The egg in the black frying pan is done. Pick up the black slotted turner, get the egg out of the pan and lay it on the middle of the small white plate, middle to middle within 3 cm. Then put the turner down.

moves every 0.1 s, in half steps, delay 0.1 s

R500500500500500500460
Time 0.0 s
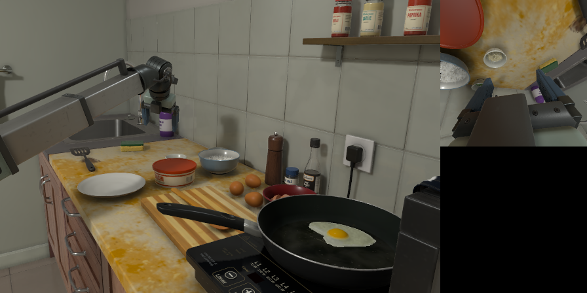C515 R449565559494588547403483519094e439522513

R498500500500496498460
R494502501501492496460
R486502502501482492500
R479504503502472486460
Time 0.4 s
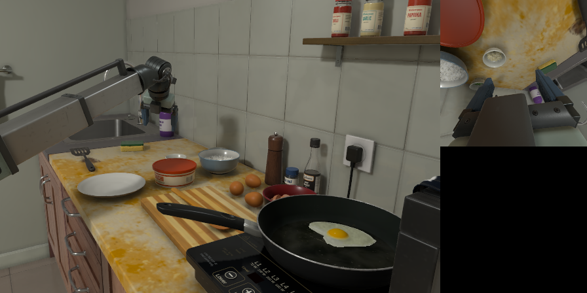C515 R448565559494588547402485515087e438522513

R471504503503460482468
R465506504504452478500
R461508506504446474500
R459508505505442472500
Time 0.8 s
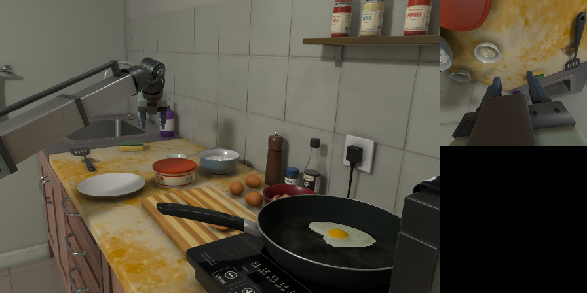C515 R442566560492588546402500483054e433523514

R459506505507442473500
R457506505507440473500
R457508505507440473500
R457508505507440473500
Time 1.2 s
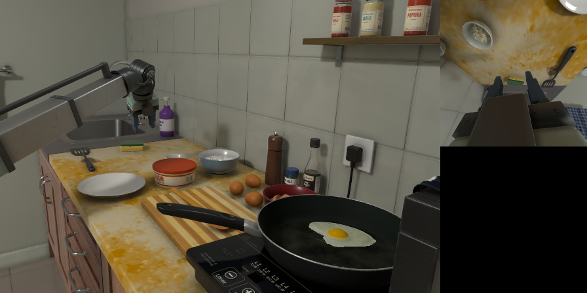C515 R433567561490588546421521443051e426524514

R459508505507442473500
R459506505507442473500
R457506505509440473500
R457508505509440473500
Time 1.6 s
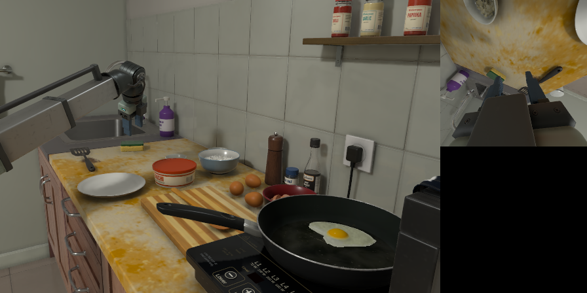C515 R423569562488588546459537417051e419526515

R459508505509442473500
R459506505509442473500
R459506505509440473500
R457508505511440473500
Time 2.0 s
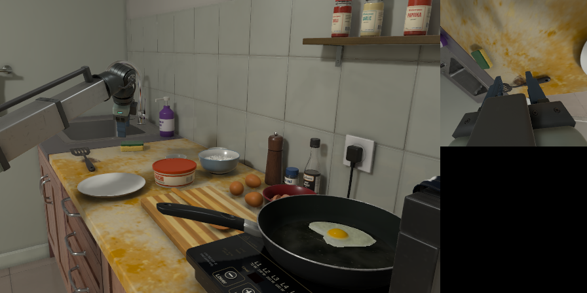C515 R414571563485588546506547412051e412528516

R457508505511440473500
R459508503511442473500
R457506505511440473500
R457506505511442473500
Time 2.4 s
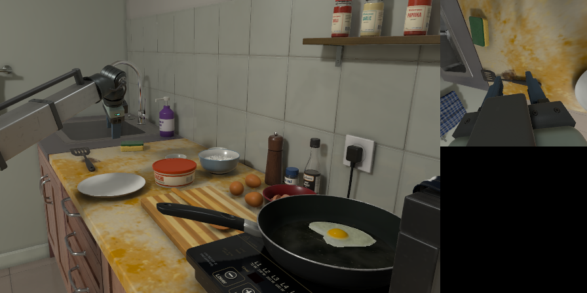C515 R405572564483587545552547429051e405529517

R459508505512442474500
R459508505512442474500
R459510505512440474500
R459512505513440472500
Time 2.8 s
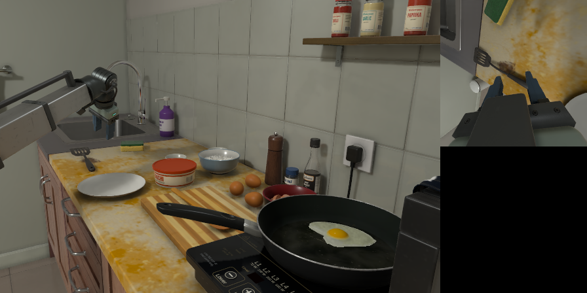C515 R395574565480587545585538463051e398531517

R461516506513440472500
R461518506512442474500
R463518504514444476500
R463518504514444476500
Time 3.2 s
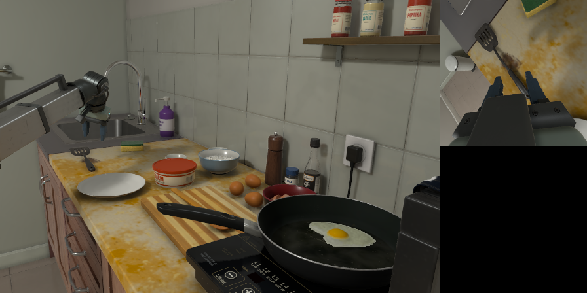C515 R387578566478587544598520507051e391534519

R467518503512450478500
R473514504511458482500
R481510503508470487500
R488506502506480491500
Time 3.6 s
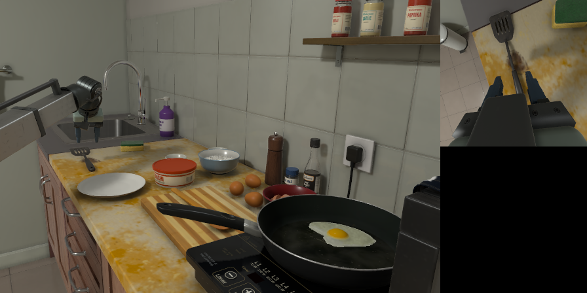C515 R380581567476586544591504542051e386537519

R494504501503488494500
hold
R498500500
hold
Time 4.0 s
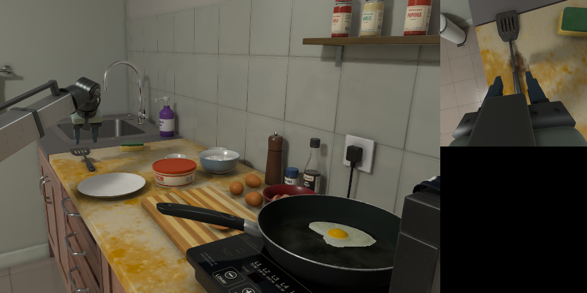C515 R379582567476586544588500548051e385538519

R500500500500500500486
R499506504
R497516508
R491532517500502500500
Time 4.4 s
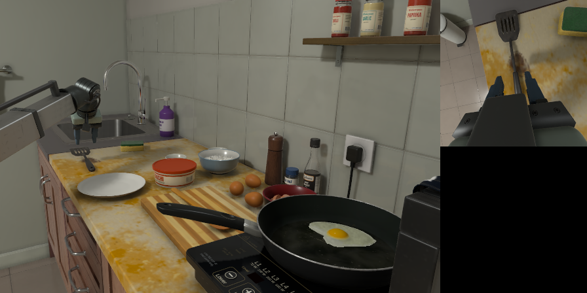C515 R379583568476586544588500548043e384539520

R486548526
R482558534
R482558534
R485552528
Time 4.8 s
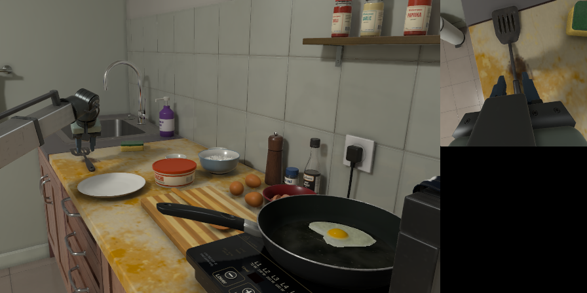C515 R376593574476587544588500548037e382547524

R489538520
R493526515
R497514508
R500508502
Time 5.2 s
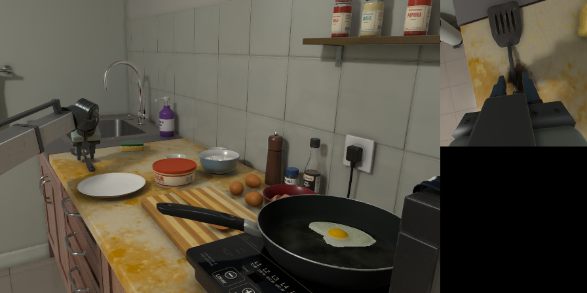C515 R374601578476586544588500548037e380554529

hold
R500500500
hold
R500500500500500500464
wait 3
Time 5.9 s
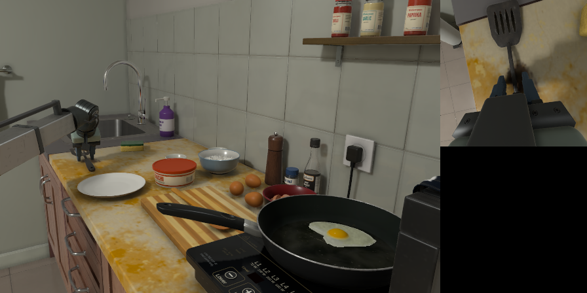C515 R373601578476586544588500548037e380555529

hold
hold
hold
hold
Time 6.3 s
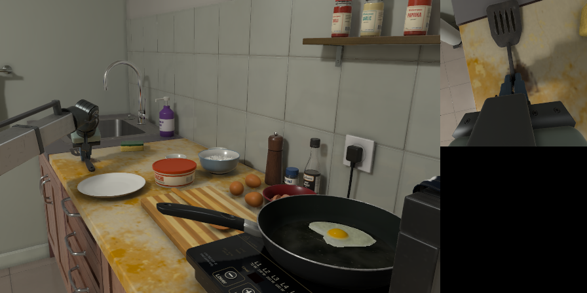C515 R373601578476586544588500548009e380555529

hold
R500494500
R500486500
R500474500
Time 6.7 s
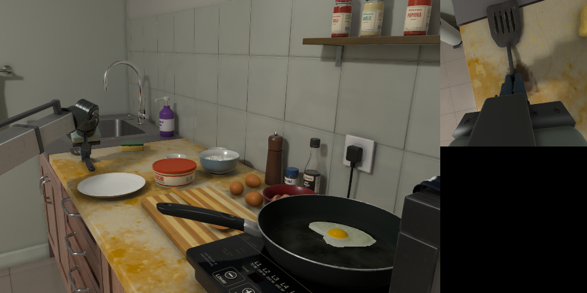C515 R373600578476586544588500548008e380555529

R500460500
R500444498
R503434492500502500500
R511426484
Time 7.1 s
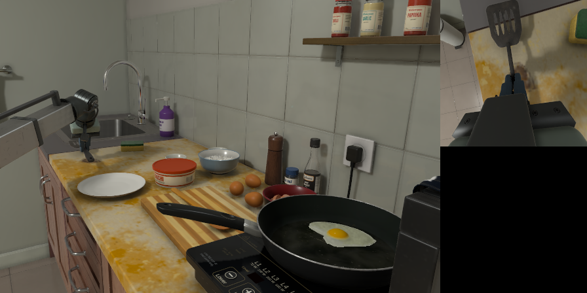C515 R374591578476587544588500548008e380548529

R517424470500504500500
R526432454498506500500
R533440437498508500500
R543450422498510500500
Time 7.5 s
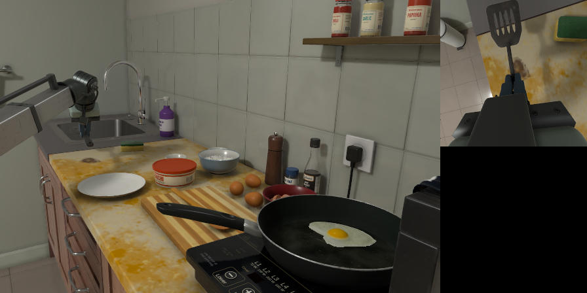C515 R378575570478587544590500544008e382534523

R551462413498512500500
R554468406498514500500
R557470402498514500500
R559472402498514500500
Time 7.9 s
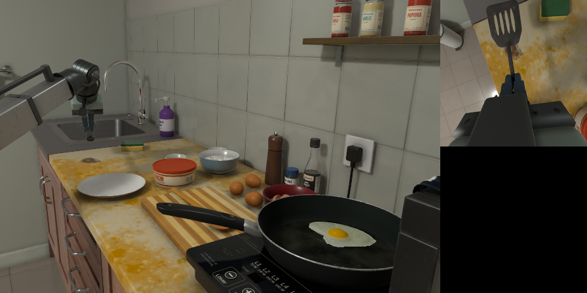C515 R389567550483588545594500535008e389526505

R561474403498514498500
R561476403498514498500
R561476403498512500500
R561478403496512499500
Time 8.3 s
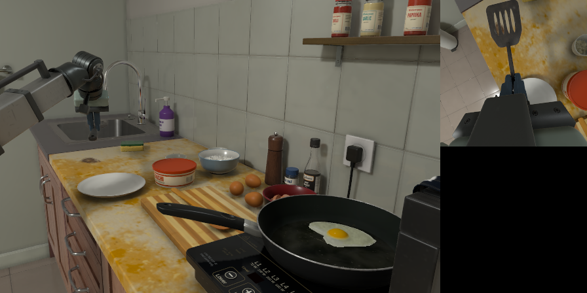C515 R402561529488588546597500526008e397521485

R561478403496514499500
R563478401498514500500
R565480403498514500500
R567482402496514499500
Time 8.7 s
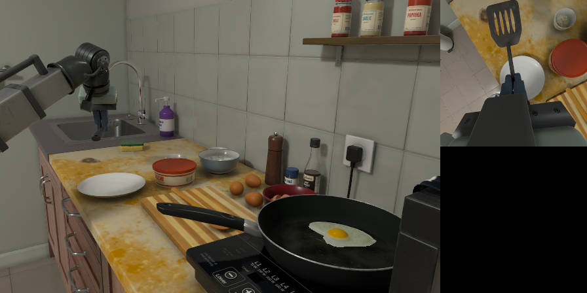C515 R416556507492589545599500516008e405517466

R565482403496514499500
R565484403498514500500
R567484402498514500500
R567486404496514499500
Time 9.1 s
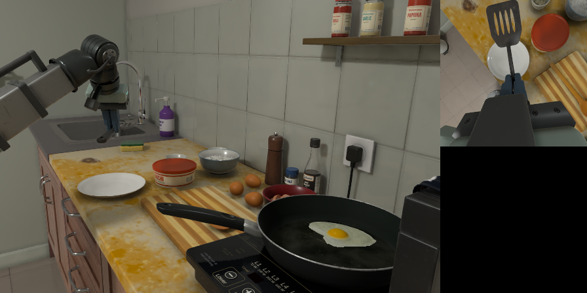C515 R430553486497590544600501505008e415514448

R569488404496514499500
R569488404496514499500
R569488402498516500500
R569490404498516500500
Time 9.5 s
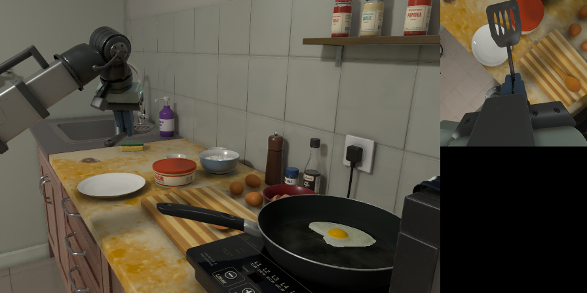C515 R445550465502590543600501495008e424511431

R571492402496514499500
R570494406496514499500
R573496403496514499500
R572496407496514499500
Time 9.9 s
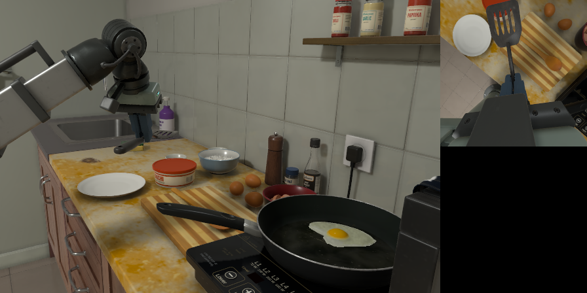C515 R460548444506591541599501484008e435509414

R575496403498514500500
R573498405498514500500
R575500405498514500500
R574500409496514499500
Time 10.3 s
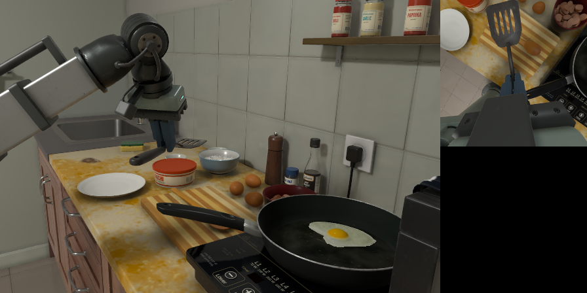C515 R475548423510592539596500474008e447508398

R577502405496516501500
R575504405498516502500
R574504407498514500500
R576504407496514499500
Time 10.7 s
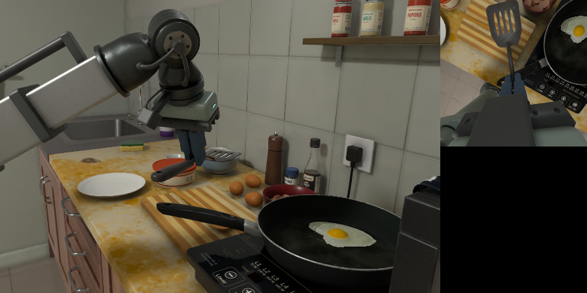C515 R491548402513592536593501463008e460507382

R576506407496514499500
R576508409498514502500
R576510407498516502500
R575514415496514501500
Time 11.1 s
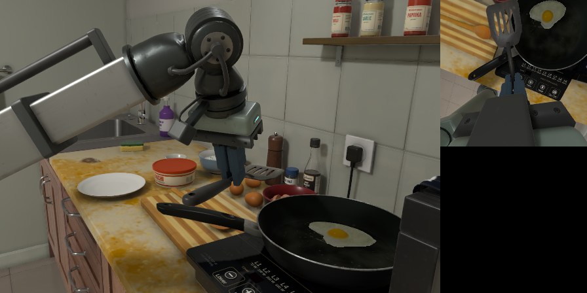C515 R508550383516593533589501454008e474507366

R570520420494512501500
R561526437493510503500
R553534452491510505500
R544540467487508508500
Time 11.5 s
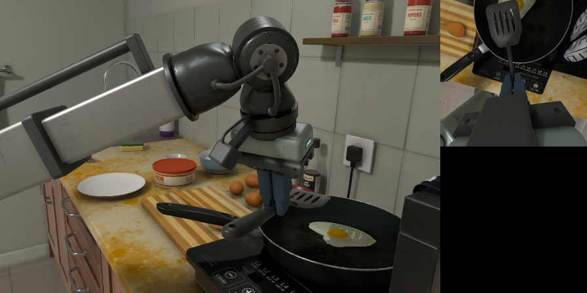C515 R522555367517595527584501446008e488510354

R531542483485504508500
R521540495487502508500
R512534504488502508500
R507528507491500507500
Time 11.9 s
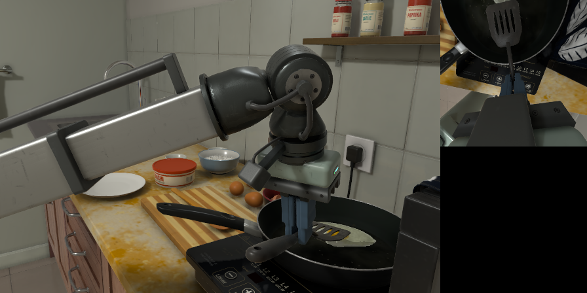C515 R529564363512598517582500443008e498516355

R503518507493500505500
R501508504
hold
hold
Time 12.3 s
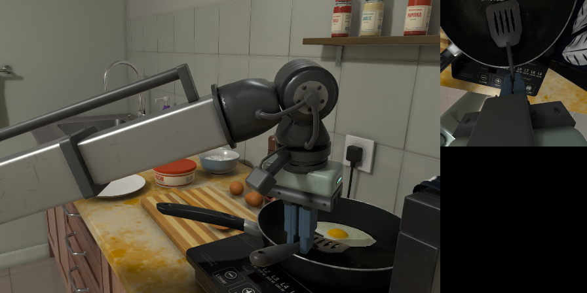C515 R529567365509599513582500443008e501519359

R500500500
R500504498
R500510498
R500514498
R500516498
R500516498
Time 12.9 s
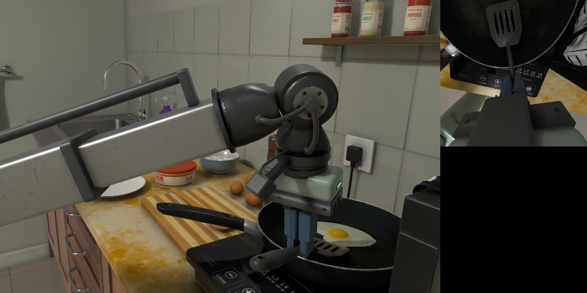C515 R529569364509599513582500443008e501521358

R500512500
hold
hold
R500500500498500502500
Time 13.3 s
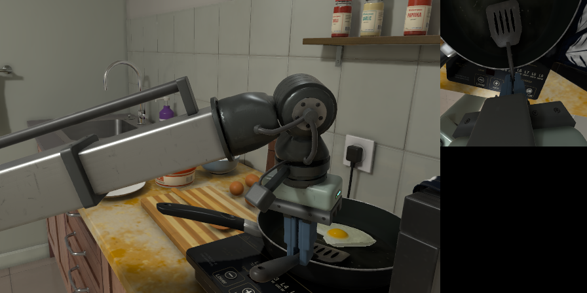C515 R530572364509599514582500443008e501523358

hold
hold
R503500505
R508500512
R513500518
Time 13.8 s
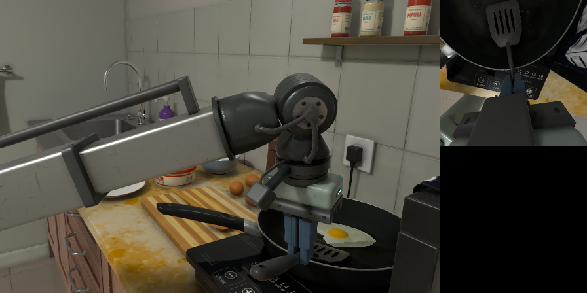C515 R530571365509599513582500443008e501523359

R516502523
R521504530500500500500
R523506534502500498500
R523508534504500499500
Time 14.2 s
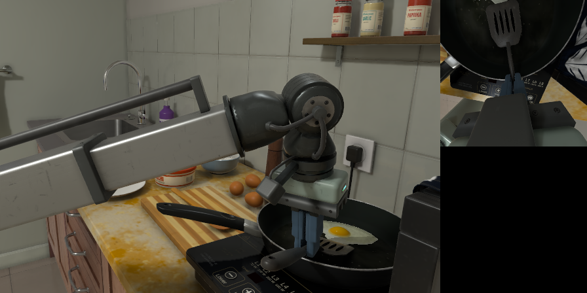C515 R534572371510599514582500443008e504523363

R523510532505500497500
R521510532505500497500
R521510530505500497500
R520508528
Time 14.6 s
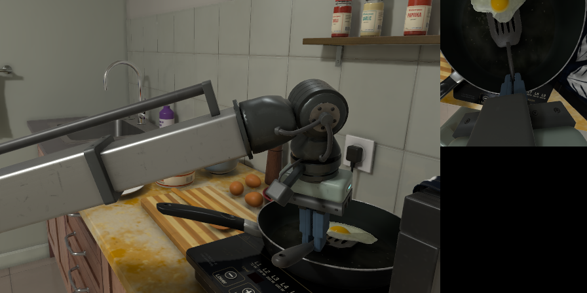C515 R539574378513598518582500443008e507525367

R516508525502500498500
R513508520504500499500
R508506512504500499500
R505500507502500498500
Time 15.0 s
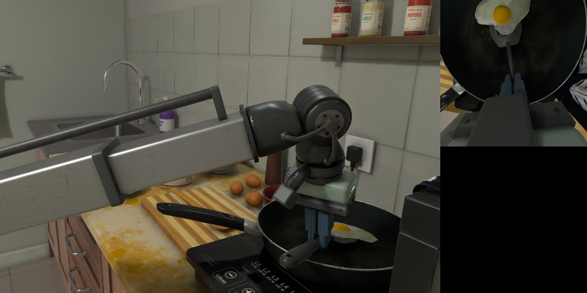C515 R542575383514597521582500443008e510527370

R502496502502500498500
R500494498505500495500
R499492496509500493500
R496488497512500492500
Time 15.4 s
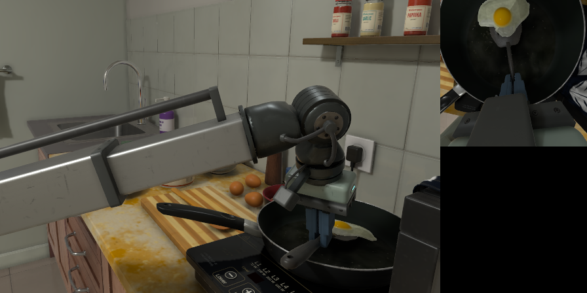C515 R543575383517596524582500443008e509527370

R496484497514500490500
R494476499512498492500
R491470503509498493500
R482468509509498493500
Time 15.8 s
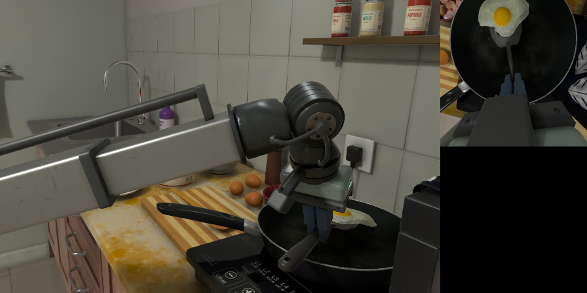C515 R541571383522592532583500444008e505526365

R471468515509496493500
R460468524507492497500
R450470530502490498500
R439474539500490500500
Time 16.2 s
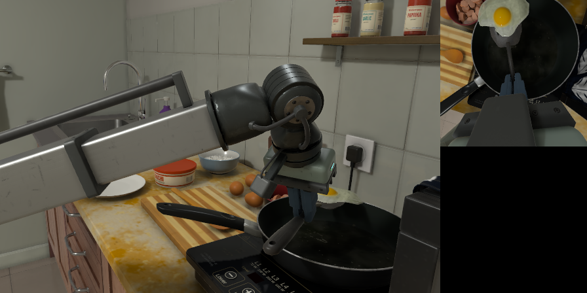C515 R536565386524590537584500446008e499522365

R432482541500488500500
R427488547502486500500
R427494549502486500500
R427498549500486500500
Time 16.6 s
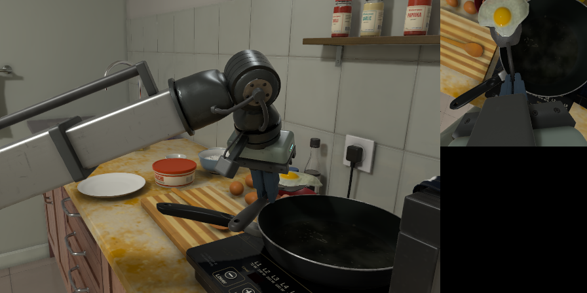C515 R520560396520590540589500455008e487518372

R425498550500486500500
R427498549502488500500
R427500551502488500500
R425500550500486500500
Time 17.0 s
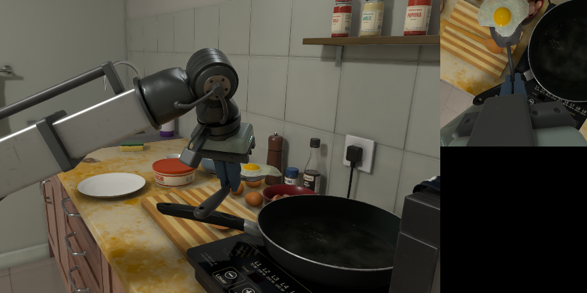C515 R504560407516590541593500464008e473519380

R427500551500486500500
R429502551502486500500
R428506553502486500500
R428510553502486500500
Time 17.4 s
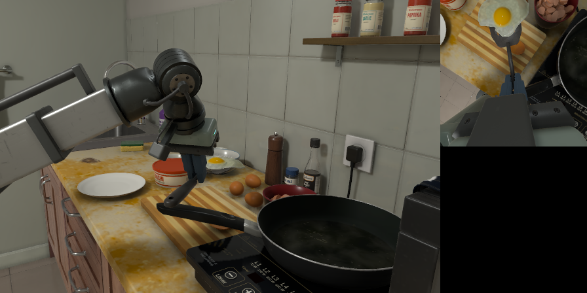C515 R488561418512590543597500474008e460520389

R426510555500486500500
R426516555500486500500
R426522555502486500500
R428526553502488500500
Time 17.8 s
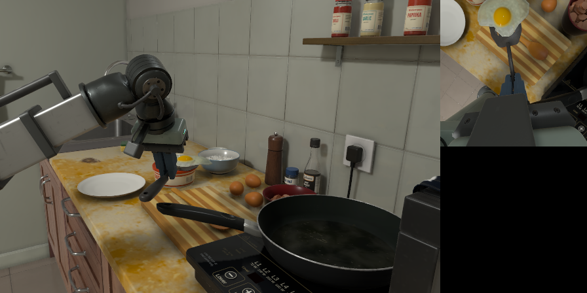C515 R472564430508590543599499484008e447523398

R428526555500488500500
R428526555500486500500
R428528557502486500500
R428532557502486500500
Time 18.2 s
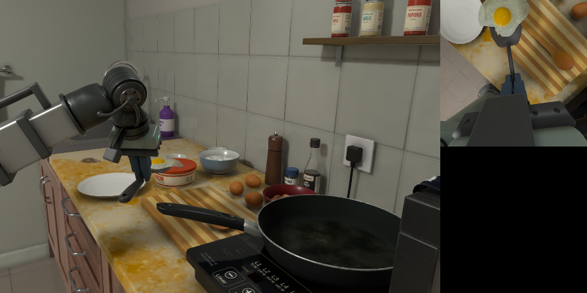C515 R456570441503590544600499494008e435528407

R428536557502486502500
R428536557502486502500
R432534556500488500500
R437534552498488500500
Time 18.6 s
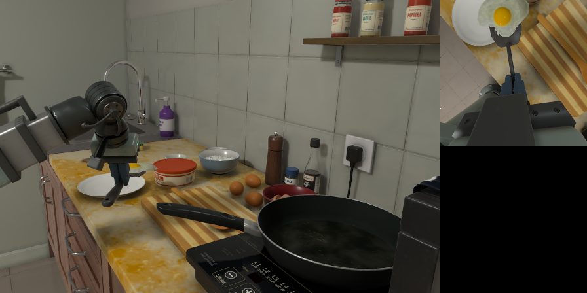C515 R440578454498590544600500504008e423535416

R442534547498488500500
R451532540494490499500
R460528534492494499500
R471522526490496500500
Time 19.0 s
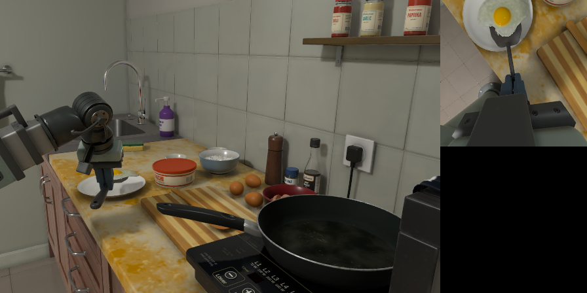C515 R429585464496592540599499511008e413541426

R481518519486496500500
R490512513484498497500
R494508509484498497500
R497504506488500500500
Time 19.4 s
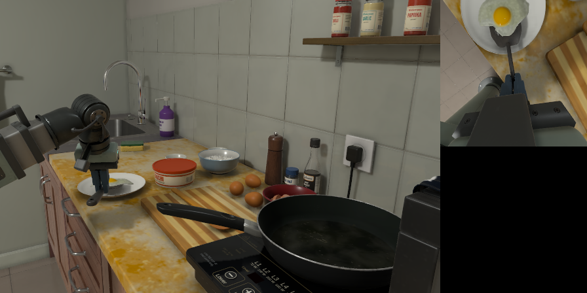C515 R425589467497595530599499514008e409543434

R499500506490500500500
hold
hold
hold
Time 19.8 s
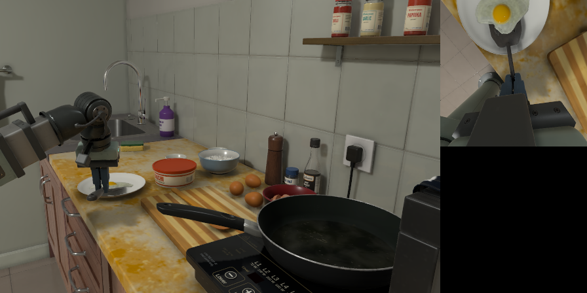C515 R425589468496597524599500514008e409542439

hold
R501498494498500500500
R502496488
R503494482498500500500
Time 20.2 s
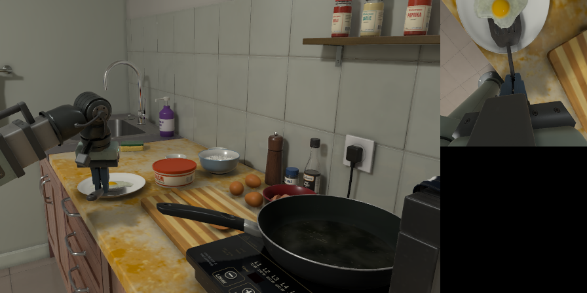C515 R425589468497597523599500514008e409542439

R504492474496500499500
R503490468494500499500
R504490464492500499500
R506490463492500499500
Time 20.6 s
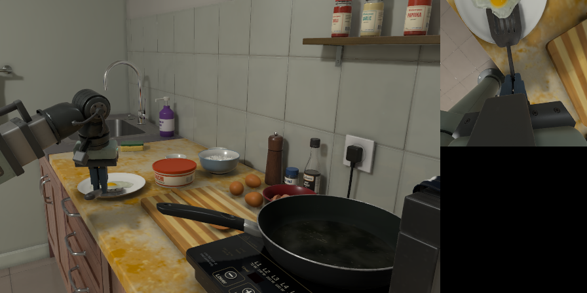C515 R425587462497598519599500514008e409540436

R506490463494500499500
R504490462
R504488462
R506490466
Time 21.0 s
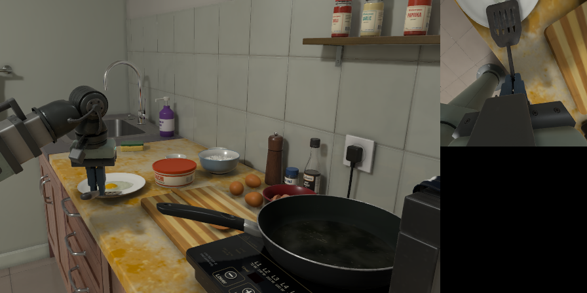C515 R427585453498599516599500514008e410538431

R505490470502500500500
R502490474504500501500
R501490480506500501500
R502492488506500501500
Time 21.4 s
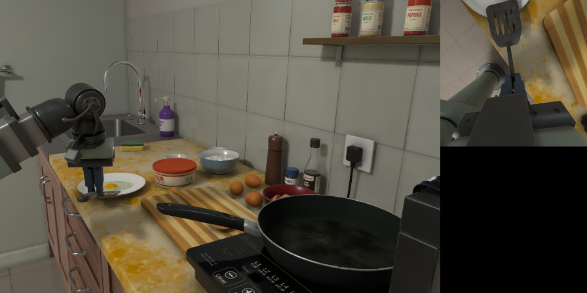C515 R427583447497598518599500514008e410537425

R501492492504500501500
R501494496
hold
hold
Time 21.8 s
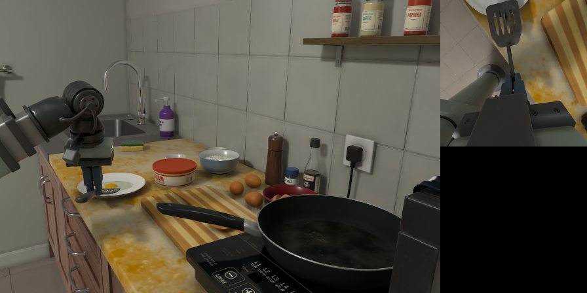C515 R428582446497598521599500514008e411536422

hold
R499494504504500501500
R496488510508500501500
R488484524512498502500
R481482543514498502500
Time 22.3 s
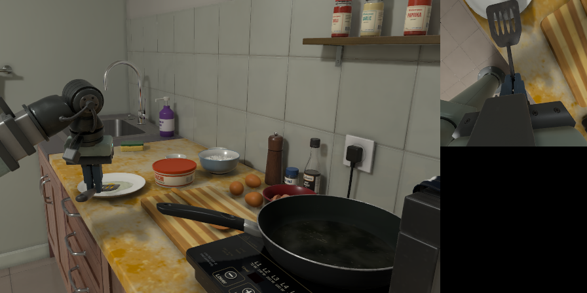C515 R427580448496597524599500514008e411535421

R472486568514496502500
R465490587512494502500
R459494599510492502500
R456498606508492501500
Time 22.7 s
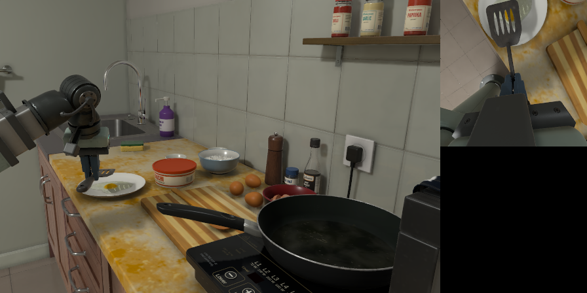C515 R421577463494594533598500518008e407534428

R456502608506492501500
R455504612506490501500
R456504608506490501500
R455504610506492503500
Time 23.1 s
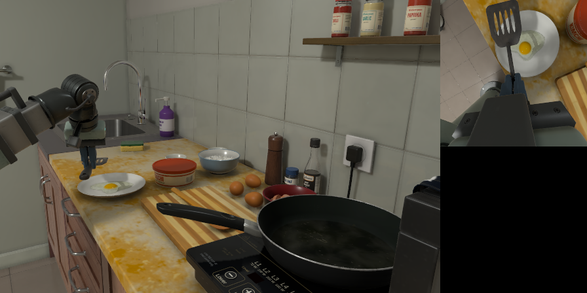C515 R411578487491593536597500524008e401534446

R456504606506492503500
R455506610506490501500
R456508608506490501500
R455508610506492503500
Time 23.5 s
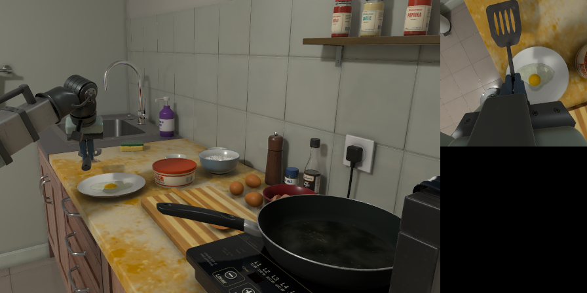C515 R401579510488591539595500531008e396535466

R458508607506492503500
R458510607506492501500
R456510608506492501500
R456510608506492503500
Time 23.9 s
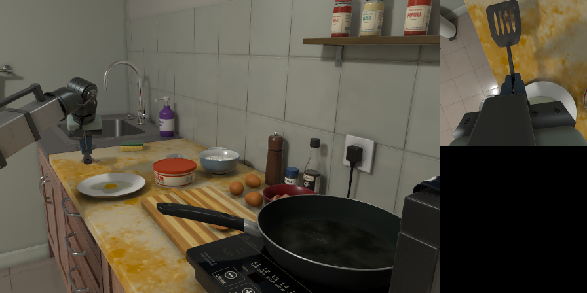C515 R392581534484590541593500536008e391537486

R458512605504492503500
R458514609504490503500
R456514604506490503500
R459516603506492501500
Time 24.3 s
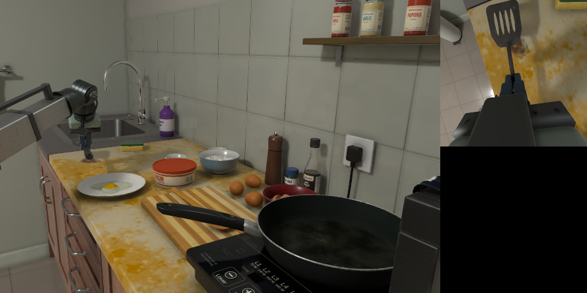C515 R382584557480588542591500542008e385540508

R462524593506494501500
R469534574504494503500
R479544551
R487550528502498500500
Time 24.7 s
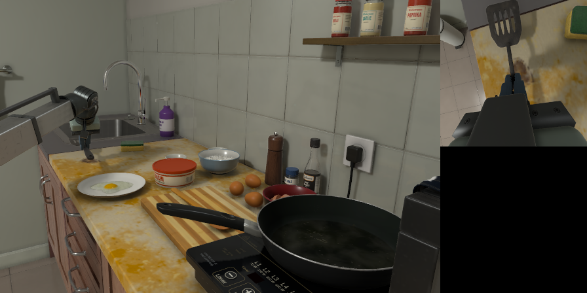C515 R375590575477587544588500547008e381545525

R494548511
R500540502
R500526500
R500512500500500500532
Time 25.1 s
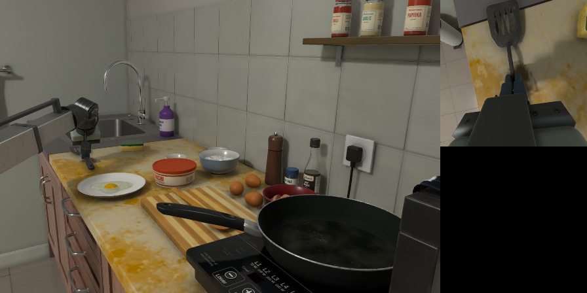C515 R373599578476586545588500547008e380554529

R500504500
hold
hold
hold
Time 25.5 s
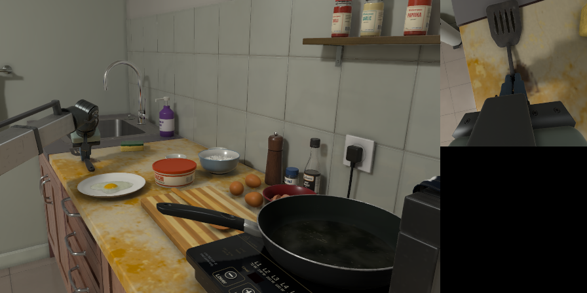C515 R373601578476586545588500547012e379555529

hold
hold
hold
hold
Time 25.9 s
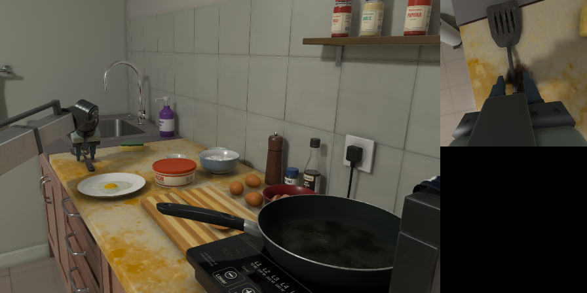C515 R373601578476586545588500547040e379555529

hold
R503490496500500500530
R505478493
R508458487
R509438481
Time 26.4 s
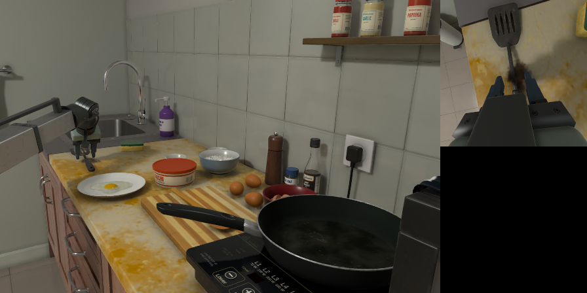C515 R374598577476586545588500547051e380553528

R512422476
R512414474
R512422478
R510430479
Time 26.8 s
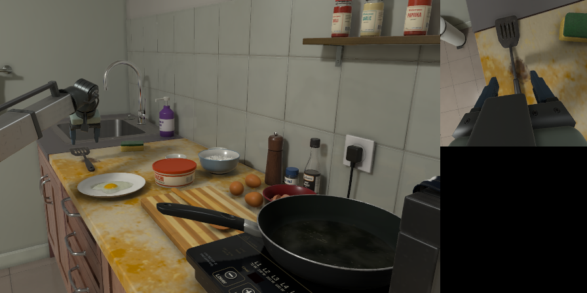C515 R377581572476586545588500547070e382540524

R509450485
R506470491
R503486496
hold
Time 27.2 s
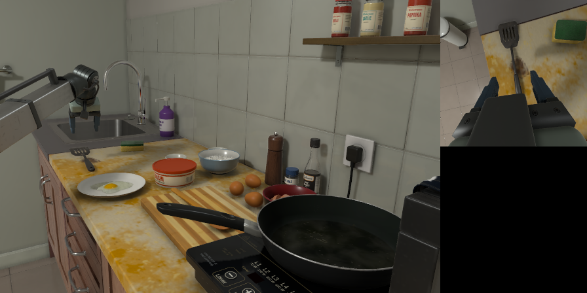C515 R378571569476586545588500547070e384530521

hold
hold
hold
hold
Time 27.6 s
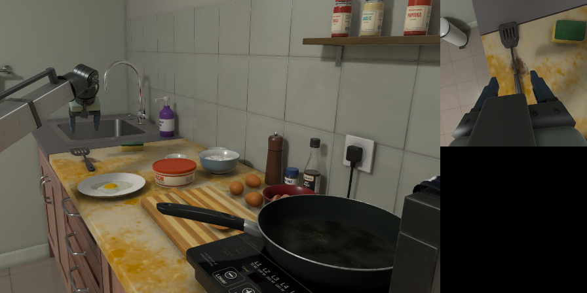C515 R378571569476586545588500547070e384529521

hold
hold
hold
hold
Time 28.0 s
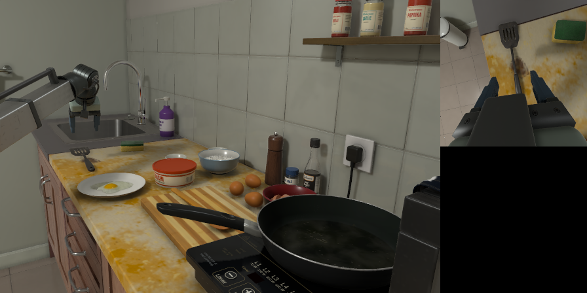C515 R378571569476586545588500547070e384529521

done
